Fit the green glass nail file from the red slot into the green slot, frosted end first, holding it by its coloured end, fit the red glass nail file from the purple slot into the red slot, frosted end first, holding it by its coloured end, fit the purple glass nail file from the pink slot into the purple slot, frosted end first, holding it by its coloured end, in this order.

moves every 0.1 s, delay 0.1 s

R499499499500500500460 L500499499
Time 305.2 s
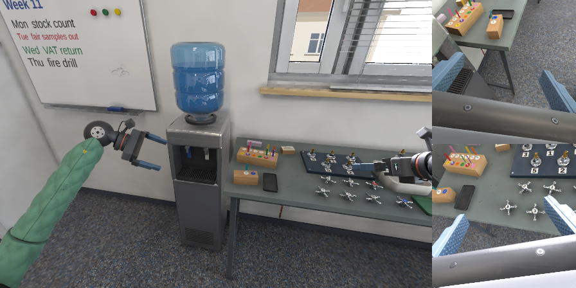C529 R624590376483557580598506516110e683615231 L451595402586548516498536407110e354643304

R497499503500501500460
R493499509499503500460 L499498499
R486500520497506500460
R478500532495510501460
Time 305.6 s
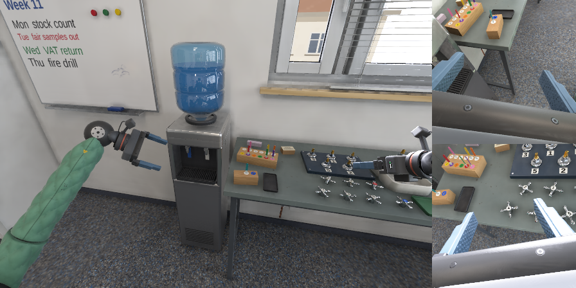C529 R622590379485558580599507514072e682616234 L451595402586548516498536407110e354643304

R471501542494513501460
R468500545494514501475
R468499545494514500500
R469499543494514500500
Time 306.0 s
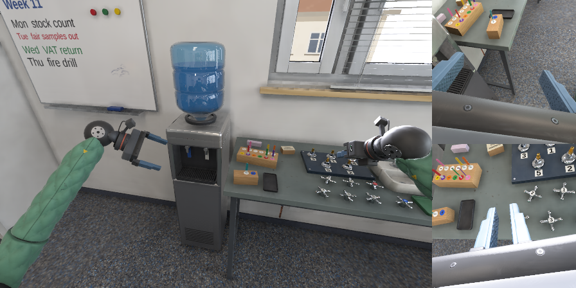C529 R611591396498565576599509495018e671623261 L451595402586548516498536407110e354643304

R469500543494514501500
R469501544494514501500 L500498498
R469501544494514501500e463484561
R469501545494514501500e474465556
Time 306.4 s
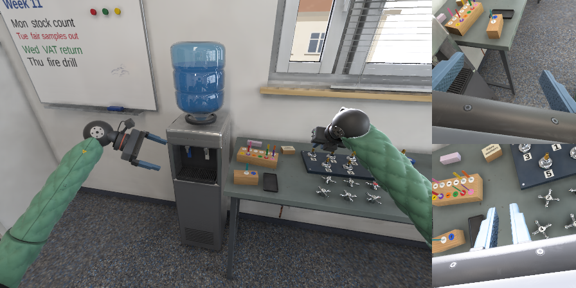C529 R598592415512572569596508475018e655623289 L451595401586548516498536407110e354643303

R470500545494514501500e481450552
R470500544494514501500e480445550
R470502544494514501500e475444549
R470506544494514501500e469445547
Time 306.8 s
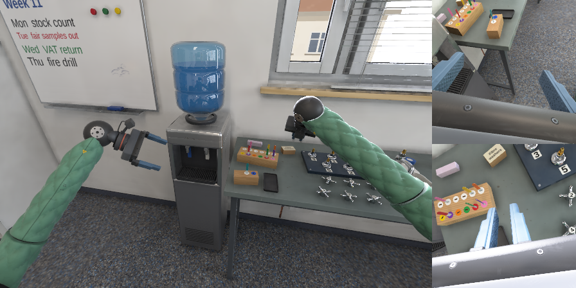C529 R585593434524578558589506455018e646605310 L451595401586548516498536407110e354643303

R472510543494514501500e459459544 L500498499
R472514542494514502500e452467542
R474521538494513502500e449478537
R476526535495512502500
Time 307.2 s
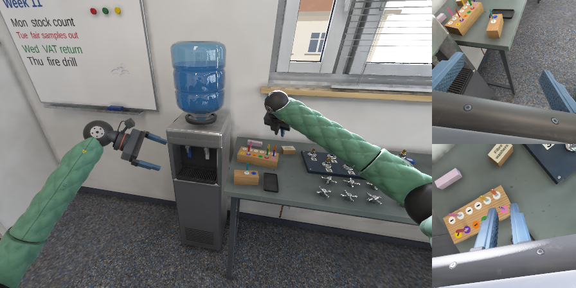C529 R573598452534583545578502437018e632586328 L451595401586548516498536407110e355642303

R482527526496508501500 L501498498
R489522516
R497512507
R500505501 L502497498
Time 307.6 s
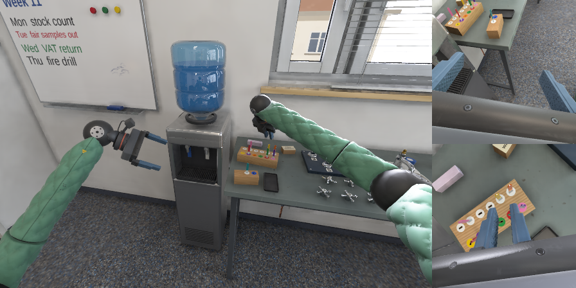C529 R567608461537585537572499430018e617583337 L452595400586548516498536407110e355642302

hold
hold
R500500499 L500499499
hold
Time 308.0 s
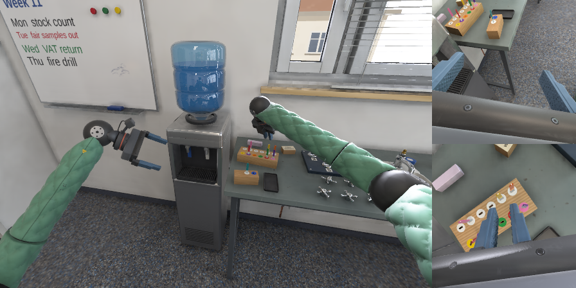C529 R566608462537585538572500430018e616584337 L452594400586548516498536407110e355642303

R501499498
R502498497 L501498499
hold
hold
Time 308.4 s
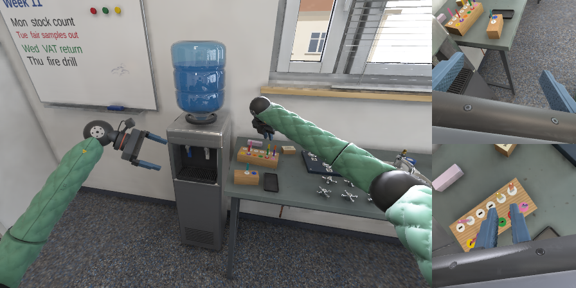C529 R567609462537585538572500430018e616584337 L452594400586548516498536407110e355642303

hold
R502504498
R504512497
R505522497500501500500
R504526497
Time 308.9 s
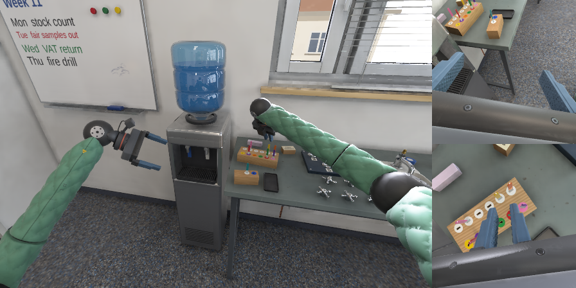C529 R567611461537585538572500430018e617586337 L452595400586548516498536407110e355642303

R502526498
R501523498501500501500
R501518498
R501515498
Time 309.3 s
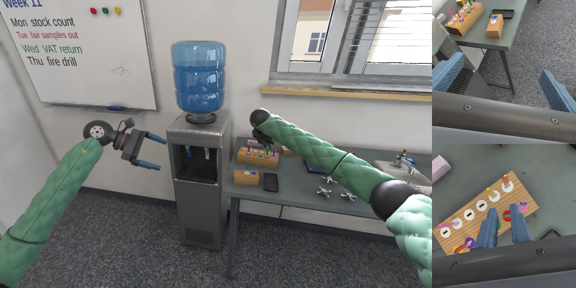C529 R568622461537585537571500430018e617591335 L451595400586548516498536407110e355642303

R501510499
R501505499
hold
hold
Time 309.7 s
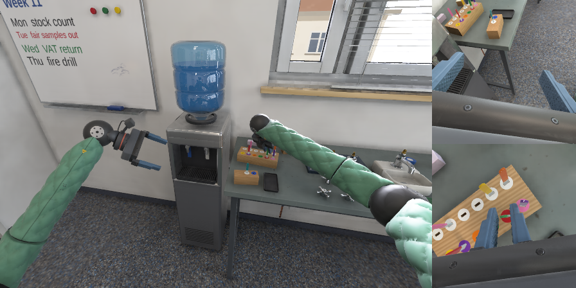C529 R568627461537585538571501430018e617594334 L451595400586548516498536407110e355642303

hold
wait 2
R500497499
hold
hold
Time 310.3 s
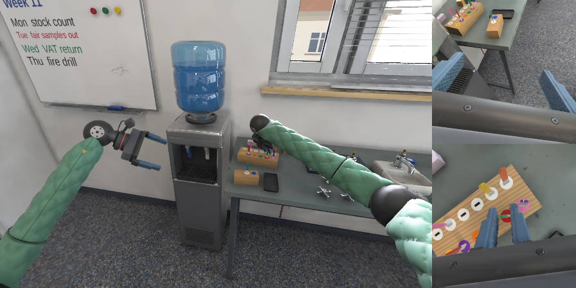C529 R568627461537585538571501430018e617594334 L452595400586548516498536407110e355642303

hold
R501499499
R501500499500500500482
hold
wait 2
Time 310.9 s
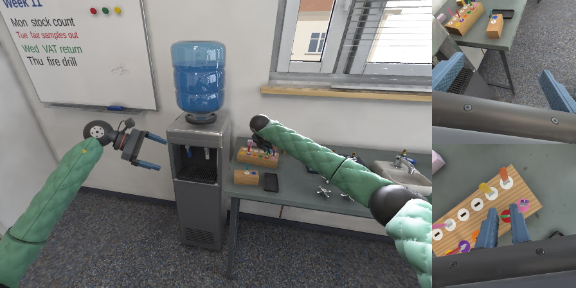C529 R568628461537585538571500430009e617594334 L452595400586548516498536407110e355642303

hold
R500494498
R501490498
R501484499
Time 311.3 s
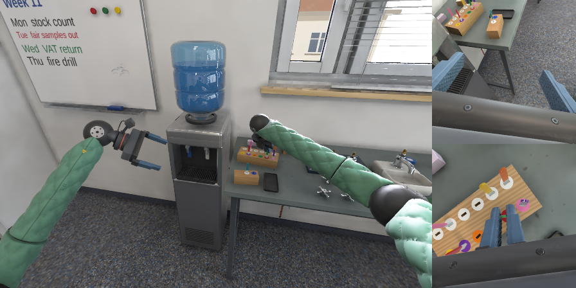C529 R568627461537585538571500430009e617593334 L451595400586548516498536407110e355642303

R501481499
R500478499
R500476499
R496478501500496500500
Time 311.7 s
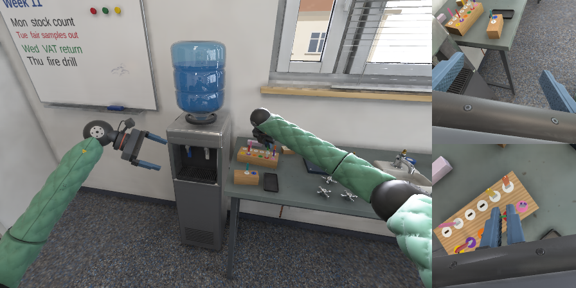C529 R568619461537585538571500430009e617590335 L451594400586548516498536407110e355642303

R491484502500490500500
R485493504500487500500
R483499506500486500500
R486505504500488500500
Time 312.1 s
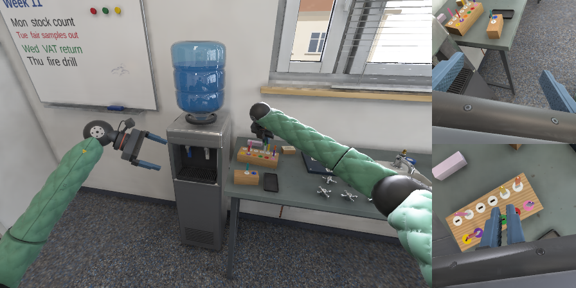C529 R563614463531585542580500440009e617587336 L451594401586548516498536407110e355642303

R492508502500492500500
R498506500500496500500
R500503499
hold
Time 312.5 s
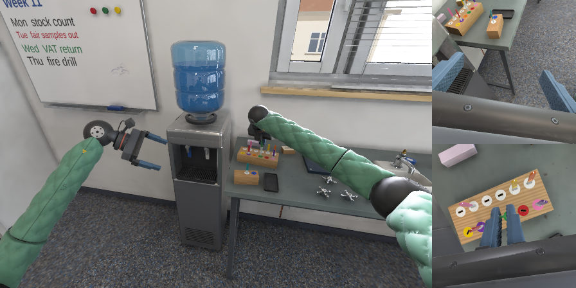C529 R560617464527585545586499449009e617588336 L452595400586548516498536407110e355642303

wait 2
R500500499
R500502499
R500504498
R501505498
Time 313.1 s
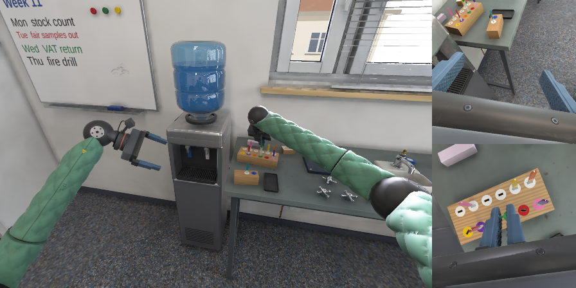C529 R560618464527585545586499449009e617589336 L452595400586548516498536407110e355642303

hold
hold
hold
R500503499
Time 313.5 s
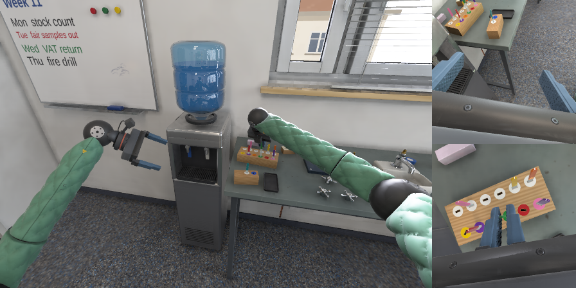C529 R560620464527585545586500449009e617589336 L452595400586548516498536407110e355642303

R501507499
R501511499
R501511499
R500511499
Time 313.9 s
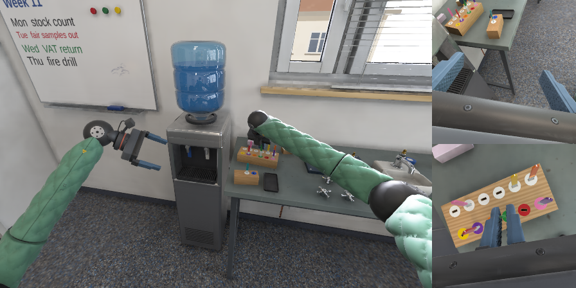C529 R560624464527585545586499449009e617591335 L452595400586548516498536407110e355642303

R501508499
R501505499
R501503499
hold
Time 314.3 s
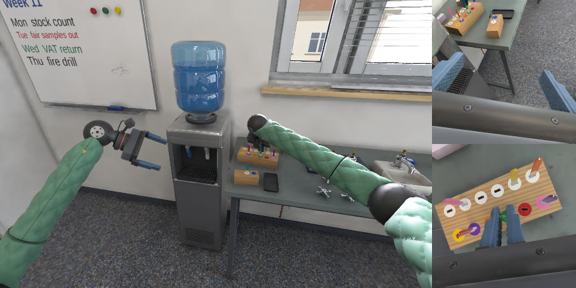C529 R560627464527585545586500449009e616593335 L452594400586548516498536407110e355642303

hold
R501500499500500500510
R501500499500500500509
hold
hold
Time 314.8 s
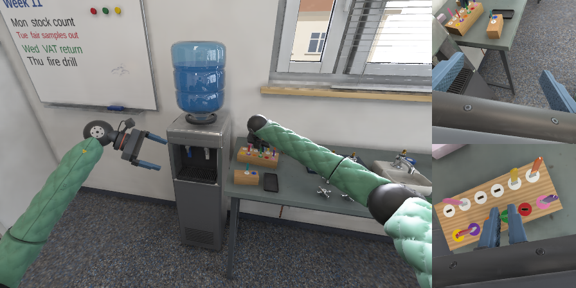C529 R560628464527585545586499449019e616593335 L452595401586548516498536407110e355642303

R500496498
R500490498
R501483498
R501477499
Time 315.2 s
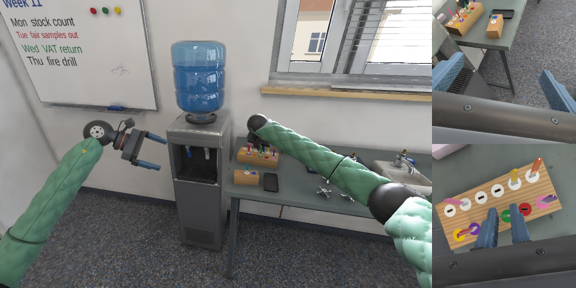C529 R560626464528585545586499449018e616593335 L452594400586548516498536407110e355642303

R500474499500499500500
R499477499500495500500
R498483500500491500500
R493489502500486500500
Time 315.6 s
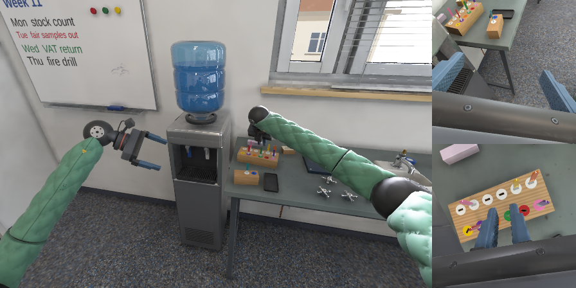C529 R560617464526585546588499453018e617588336 L452595400586548516498536407110e355642303

R487491504501483501500
R483495504501483501500
R482497505500483500500
R482498505500482500500
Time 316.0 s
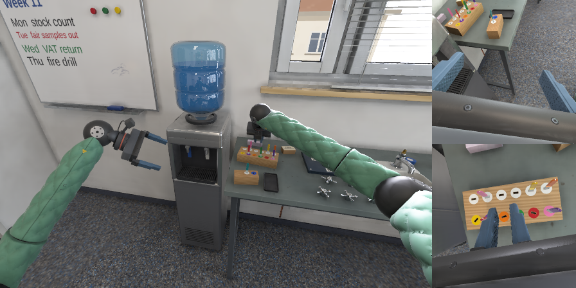C529 R554615466514585551597500474018e619587335 L451594401586548516498536407110e355642303

R482498505501482501500
R484499505501483501500
R485500504500484500500
R490501502500488500500
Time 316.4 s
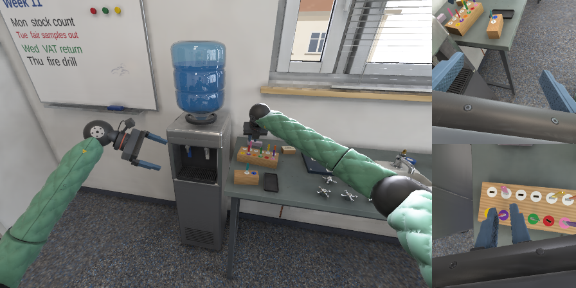C529 R546615469501585553600500499018e617587336 L452594400586548516498536407110e355642303

R494502500500493500500
R499501499500497501500
R500500499
hold
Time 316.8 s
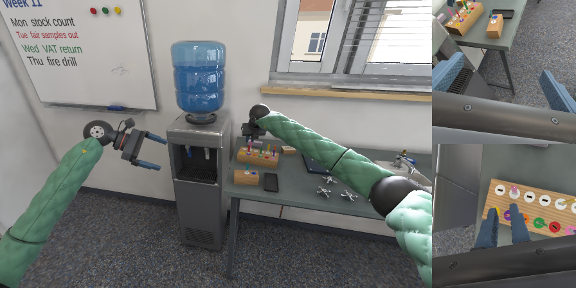C529 R544616470496585553600500508018e617588336 L452595400586548516498536407110e355642303

hold
R500504498501500499500
R500511498
R501516498
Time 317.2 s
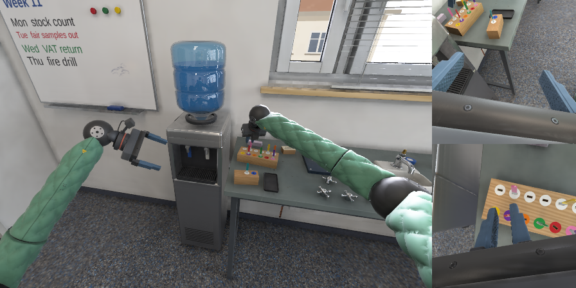C529 R544618469496585553600499508018e617588336 L452594400586548516498536407110e355642303

R501517499
R501515499
R500512499
R501506498
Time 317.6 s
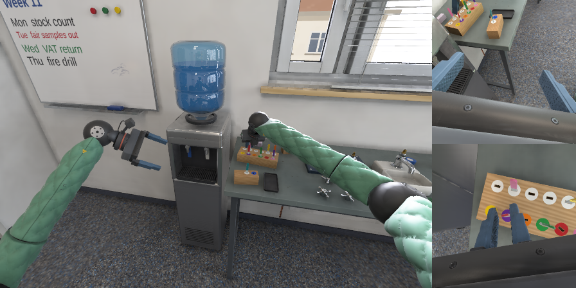C529 R544625469496585553600499508018e616592335 L452595400586548516498536407110e355642303

R500502498
R501500499
hold
hold
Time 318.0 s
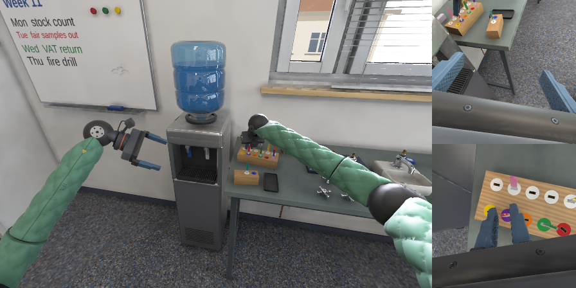C529 R544627470496585553600499508018e616593335 L452594400586548516498536407110e355642303

hold
R500498498500499500482
hold
hold
R501498499
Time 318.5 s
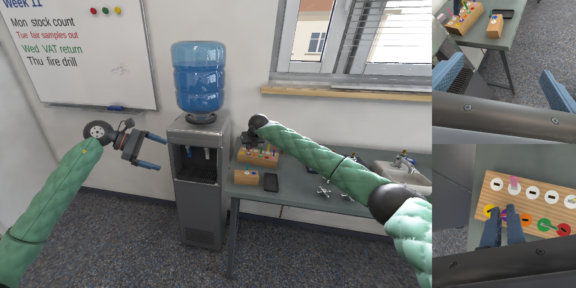C529 R544627469496585553600499509009e616593335 L452595400586548516498536407110e355642303

R501497499
R501494499
R500490498
R501485498
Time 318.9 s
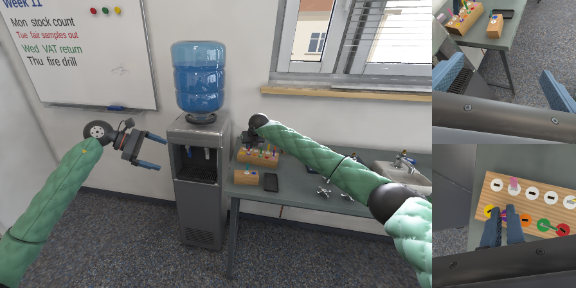C529 R544626469496585553600499509009e616593335 L452595400586548516498536407110e355642303

R501480499
R501477499
R500474499500501500500
R501473499500505500500
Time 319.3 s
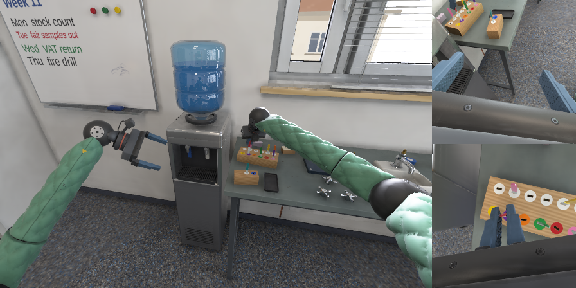C529 R544618469496585553600499509009e617589336 L452594400586548516498536407110e355642303

R501472499500510500500
R502469498500514500500
R504467498500517500500
R512471495500518500500
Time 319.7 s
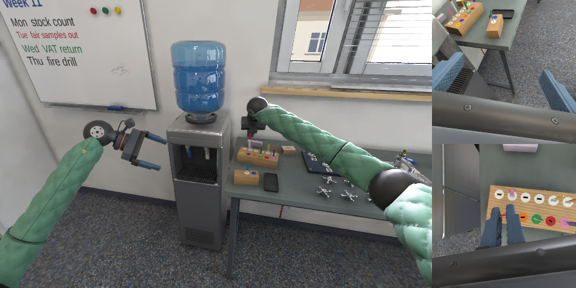C529 R544607469504585553600499494009e615583338 L452595400586548516498536407110e355642303

R522479491500519500500
R531488488501519500500
R533495486500519500500
R533499486500518500500
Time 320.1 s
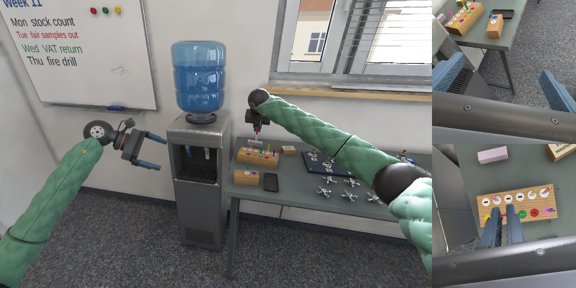C529 R554600466518584551594500467009e617579338 L452594400586548516498536407110e355642303

R532501487500518500500
R527510489500519500500e498510499
R519519491500519500500e490516502
R511527494500518500500e485517504
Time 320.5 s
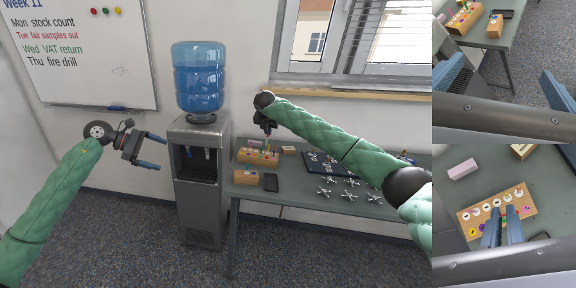C529 R566603461530585544582500443009e621580336 L451594401586548516498536407110e355642303

R505528497500516500500
R501526498500510500500
R500520499
R501510499
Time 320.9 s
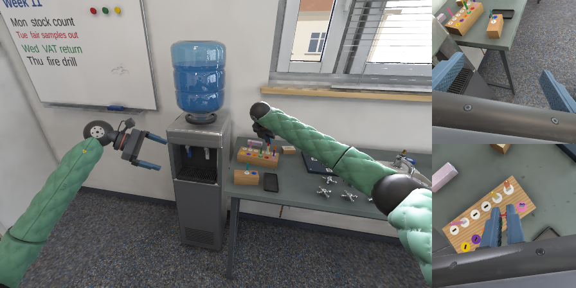C529 R567615460538585537570500429009e618586336 L452595400586548516498536407110e355642303

R501504498500500500500
hold
hold
hold
R501501499
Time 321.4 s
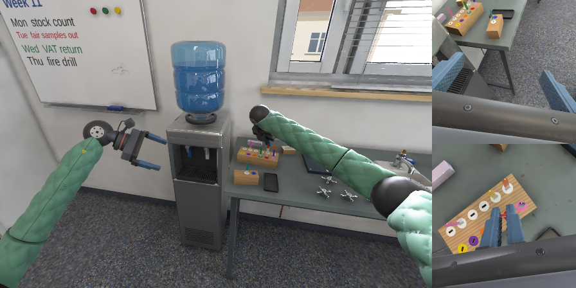C529 R567617460538584537570500429009e617588336 L451595400586548516498536407110e355642303

R501503499
R501505499
R501505499
hold
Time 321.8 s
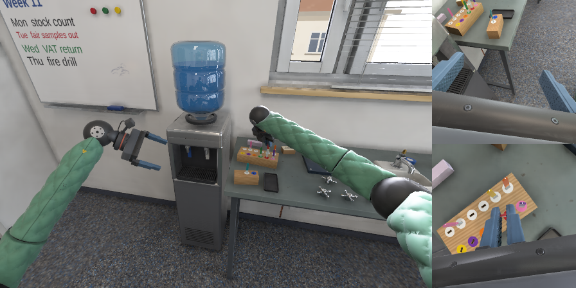C529 R567618461538585537570500429009e617588336 L452595400586548516498536407110e355642303

hold
hold
R500503498
R500508498
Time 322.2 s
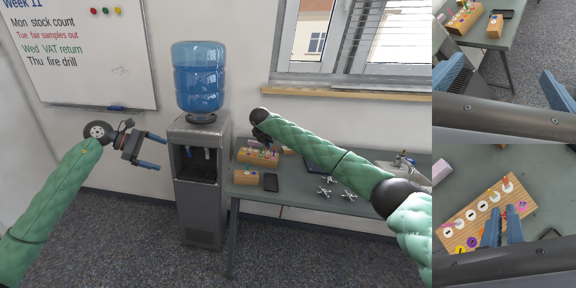C529 R568619461538585537570500429009e617589336 L452595400586548516498536407110e355642303

R501511499
R501511499
R501510499
R500508499
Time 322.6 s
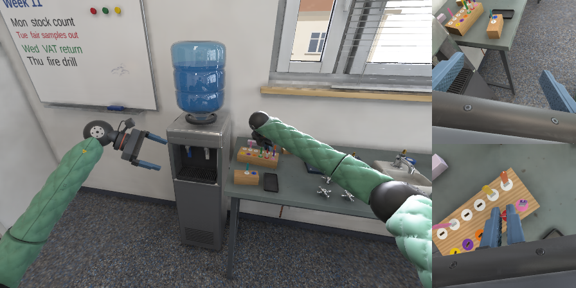C529 R567625461538585537570500429009e617591335 L452595400586548516498536407110e355642303

R501505499
R500503498
hold
hold
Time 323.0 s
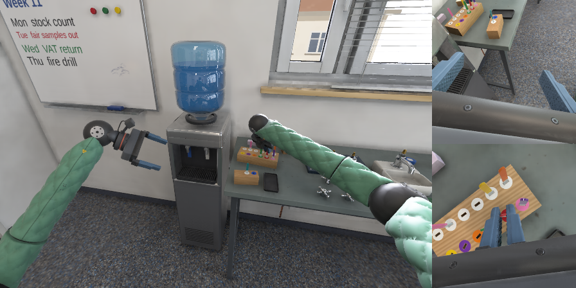C529 R567627461538584537570500429009e617593335 L452595400586548516498536407110e355642303

R501500499
hold
R501500499500500500510
R501500499500500500509
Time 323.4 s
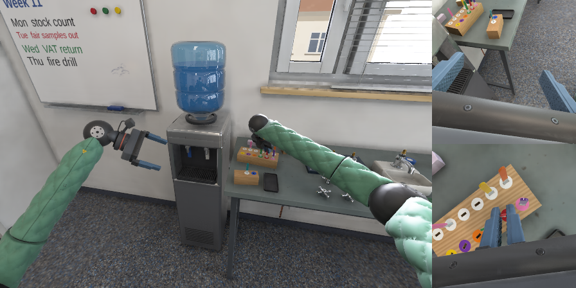C529 R567627461538584537570500429009e617593335 L452595401586548516498536407110e355642303

hold
hold
R500496498
R500490498
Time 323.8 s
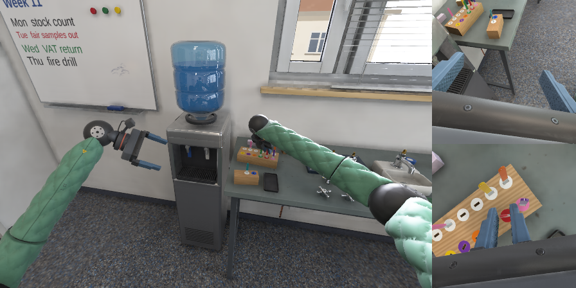C529 R568628461538585537570500429018e617593335 L452595401586548516498536407110e355642303

R501483498
R501477499
R502474499500501500500
R505477498500506501500
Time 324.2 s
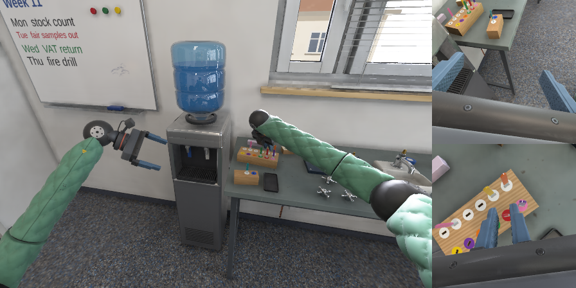C529 R567621461538584537570500429018e617590335 L451595400586548516498536407110e355642303

R510482496500511501500e492486507
R517490494500514501500e495483507
R522495493499515501500e496487505
R518501494499513501500e494493504
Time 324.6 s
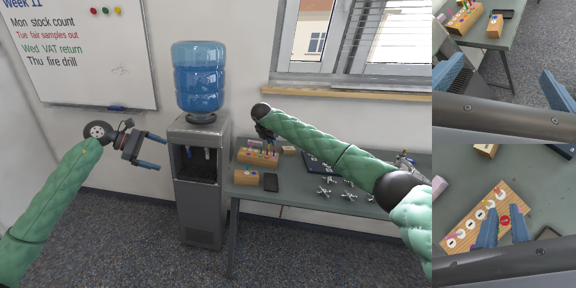C529 R572615459543585531558500419018e618584336 L452595400586548516498536407110e355642303

R511503496500509500500e492495505
R504501497500504500500
R502499498
hold
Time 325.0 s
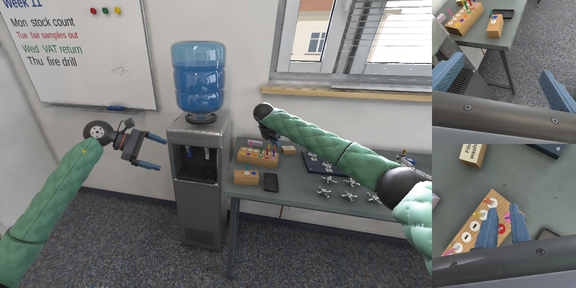C529 R576616458545585525549500413018e618581337 L451595400586548516498536407110e355642303

hold
R500505498
R500511498
R500517498
R501517499
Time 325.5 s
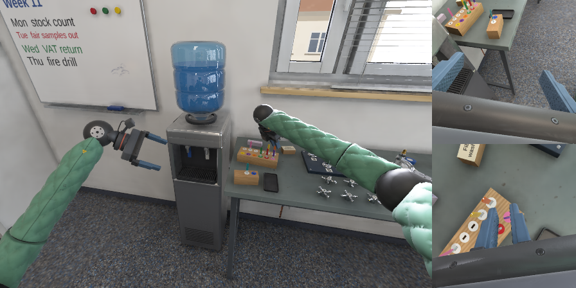C529 R576619458545585525549500413018e618583336 L452595400586548516498536407110e355642303

R501515499
R501511499
R500507498
R501503498
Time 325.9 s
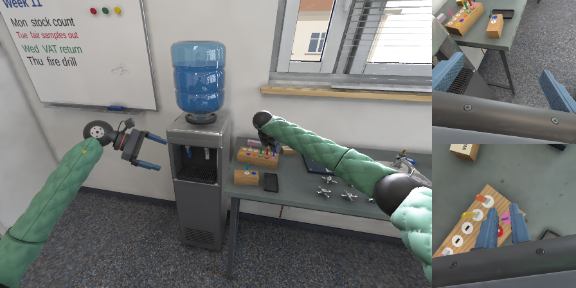C529 R576626458545585525549500413018e618586336 L451595400586548516498536407110e355642303

R501500499
hold
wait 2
R501498499500501500482
hold
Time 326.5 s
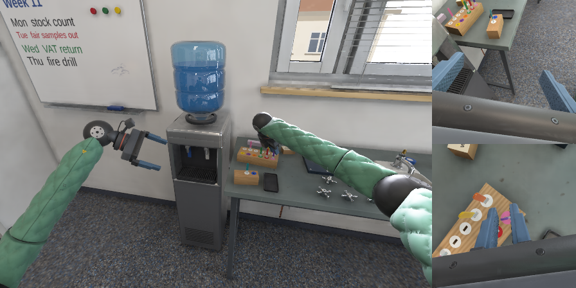C529 R576627458545585525549500413018e618586336 L451595400586548516498536407110e355642303

R500498498500500500500
hold
R501496498
R501493499
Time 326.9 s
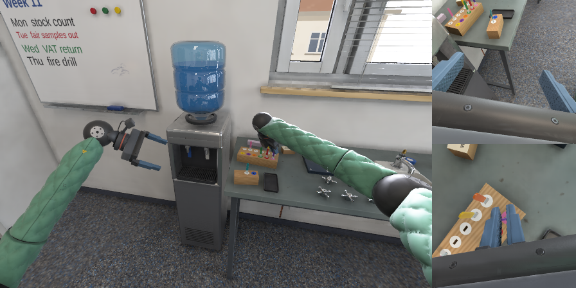C529 R576627458546585525548500412009e618586336 L451595400586548516498536407110e355642303

R501487499
R500483499
R500479499
R500477498
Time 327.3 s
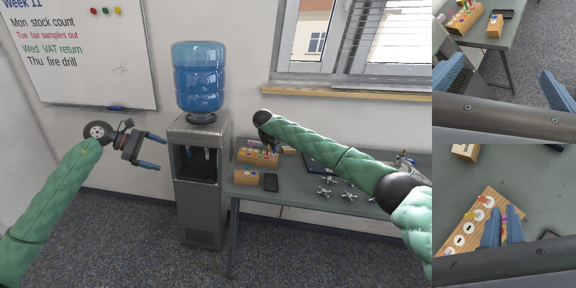C529 R576623458546585525548500413009e618584336 L451595400586548516498536407110e355642303

R501475499500498500500
R501474499500493500500
R500472499500488500500
R500470499501485500500
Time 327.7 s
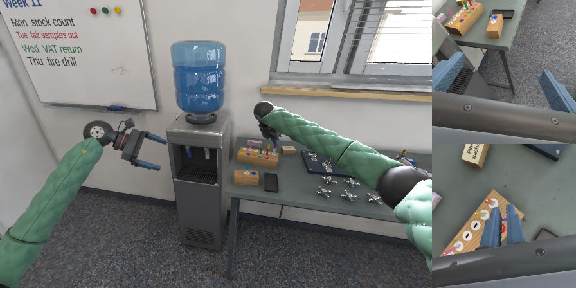C529 R576613458545585527552499415009e620580336 L452595400586548516498536407110e355642303

R496469502501482500500
R489474504500481500500
R480481507500481501500
R474490509500482501500
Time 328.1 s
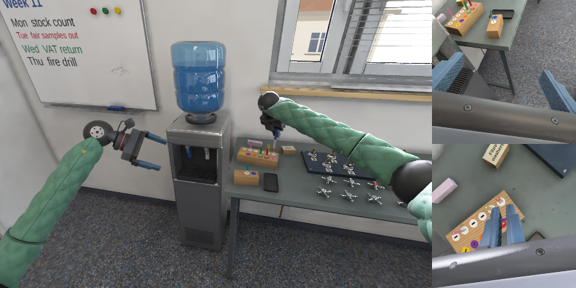C529 R574602459537585537571500430009e624574335 L451595400586548516498536407110e354643303

R472496510500482500500
R471499510500481500500
R471498510500481500500
R471498510501481501500
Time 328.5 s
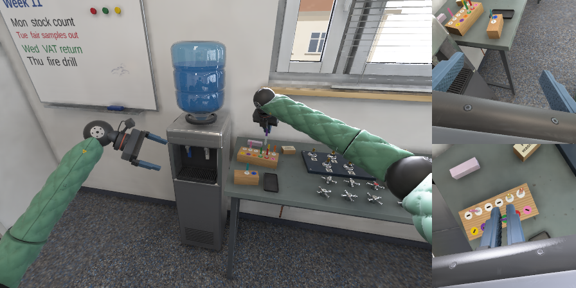C529 R563600464526586545587499451009e621573337 L452595401586548516498536407110e355642303

R470499510501481501500
R470500510500481500500
R475506508500482500500
R481515506501482500500
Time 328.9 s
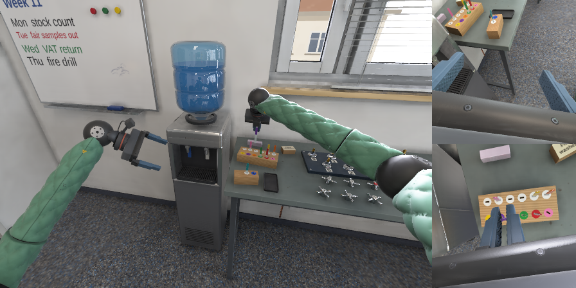C529 R550600469513586550597500476009e616573339 L451595400586548516498536407110e355642303

R489524503501482501500
R496526500500483501500
R500526498500487501500
R500522498500493500500
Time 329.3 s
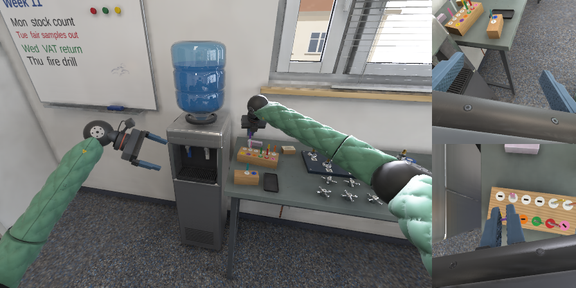C529 R544609471499585552600500501009e616579338 L452595400586548516498536407110e355642303

R499516498
R500507499
R501501499
hold
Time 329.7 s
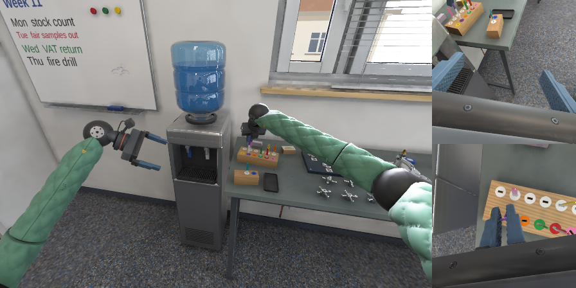C529 R544617471496586552600500507009e617583337 L451595400586548516498536407110e355642303

hold
hold
R501501499
R500503499
R500505498
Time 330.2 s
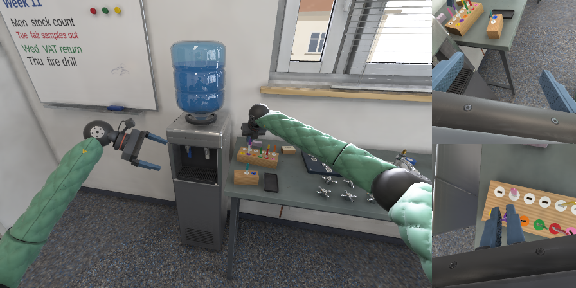C529 R544617471496586552600500507009e617583337 L452595400586548516498536407110e355642303

R501505498
hold
R501500499
hold
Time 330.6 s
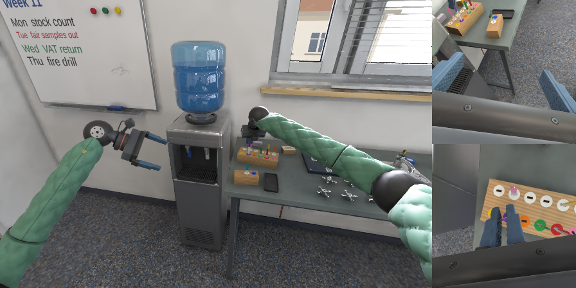C529 R544620471496586552600500507009e617584337 L452595400586548516498536407110e355642303

hold
R500503499
R500507499
R500511498
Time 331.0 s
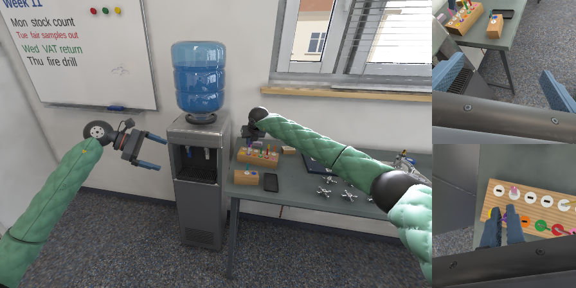C529 R544621471496586552600500507009e617584337 L452595400586548516498536407110e355642303

R500512498
R500510498
R500507499
R501504499
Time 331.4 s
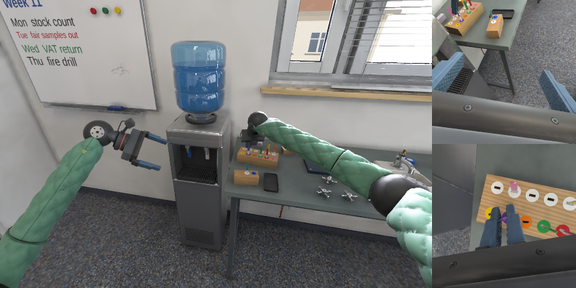C529 R544626471496586552600500507009e616587336 L452595400586548516498536407110e355642303

R501503499
hold
hold
R501500499500500500510
R500500499500500500509
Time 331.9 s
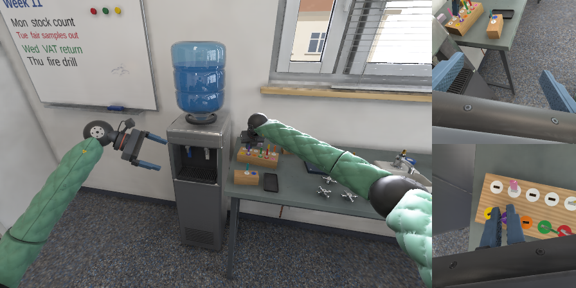C529 R544627471496585552600500507009e616588337 L452595401586548516498536407110e355642303

hold
hold
R501494498
R501486498
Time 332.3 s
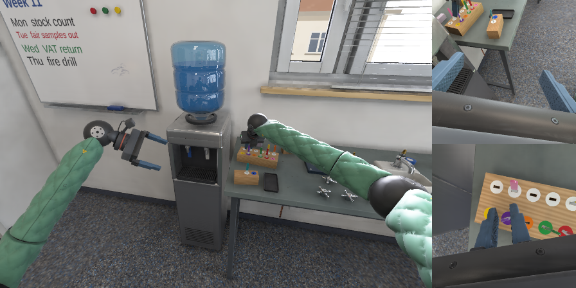C529 R544628471496586552600500507018e616588336 L452595400586548516498536407110e355642303

R501479498
R501474499
R501469497500500500527
R501463493
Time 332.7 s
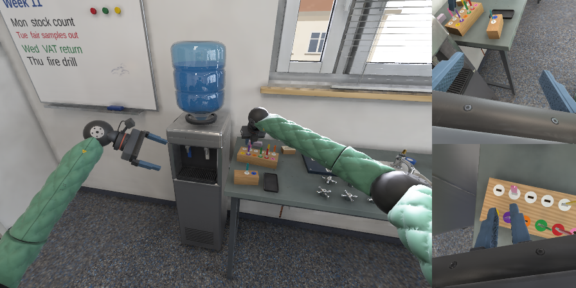C529 R544619471496585552600500507018e617584337 L452595400586548516498536407110e355642303

R502461481
R503464465
R505472452
R505478447
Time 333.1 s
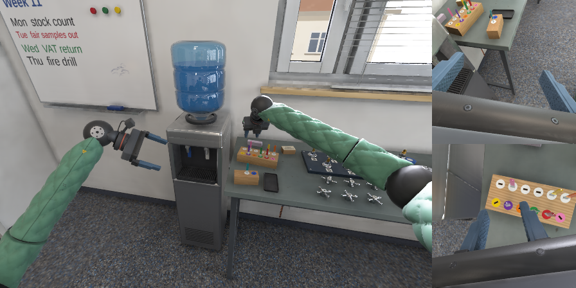C529 R545605461497585552600500507045e623579335 L452595400586548516498536407110e355642303

R504485454
R502491465
R501495480
R500498491
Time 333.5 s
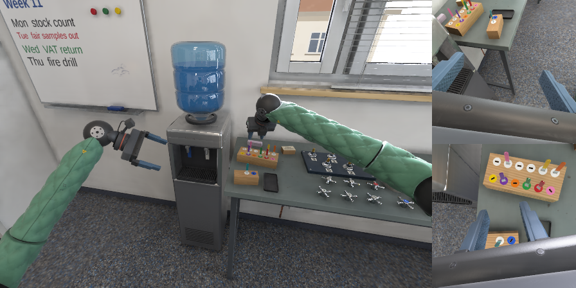C529 R545599445497585552600500507045e634578328 L451595401586548516498536407110e354643303

hold
hold
hold
R501498499
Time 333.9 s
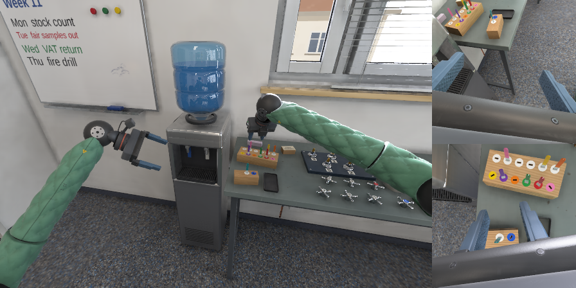C529 R545599443497586552600500507045e636578328 L452595401586548516498536407110e355642303

hold
hold
hold
hold
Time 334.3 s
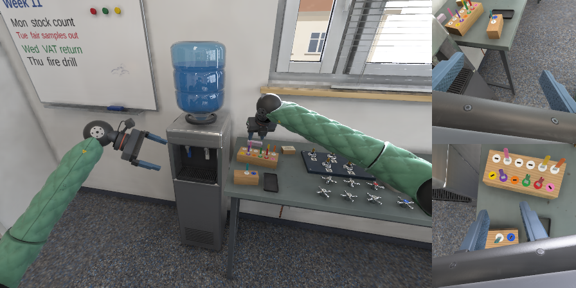C529 R545599443496586552600500507045e635578328 L451595401586548516498536407110e355642303

hold
hold
hold
hold
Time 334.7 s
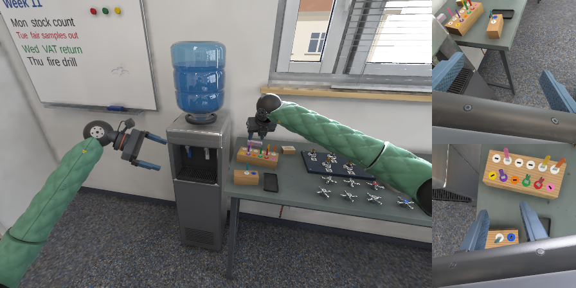C529 R545599443496586552600500507045e635578328 L451595401586548516498536407110e355642303

done
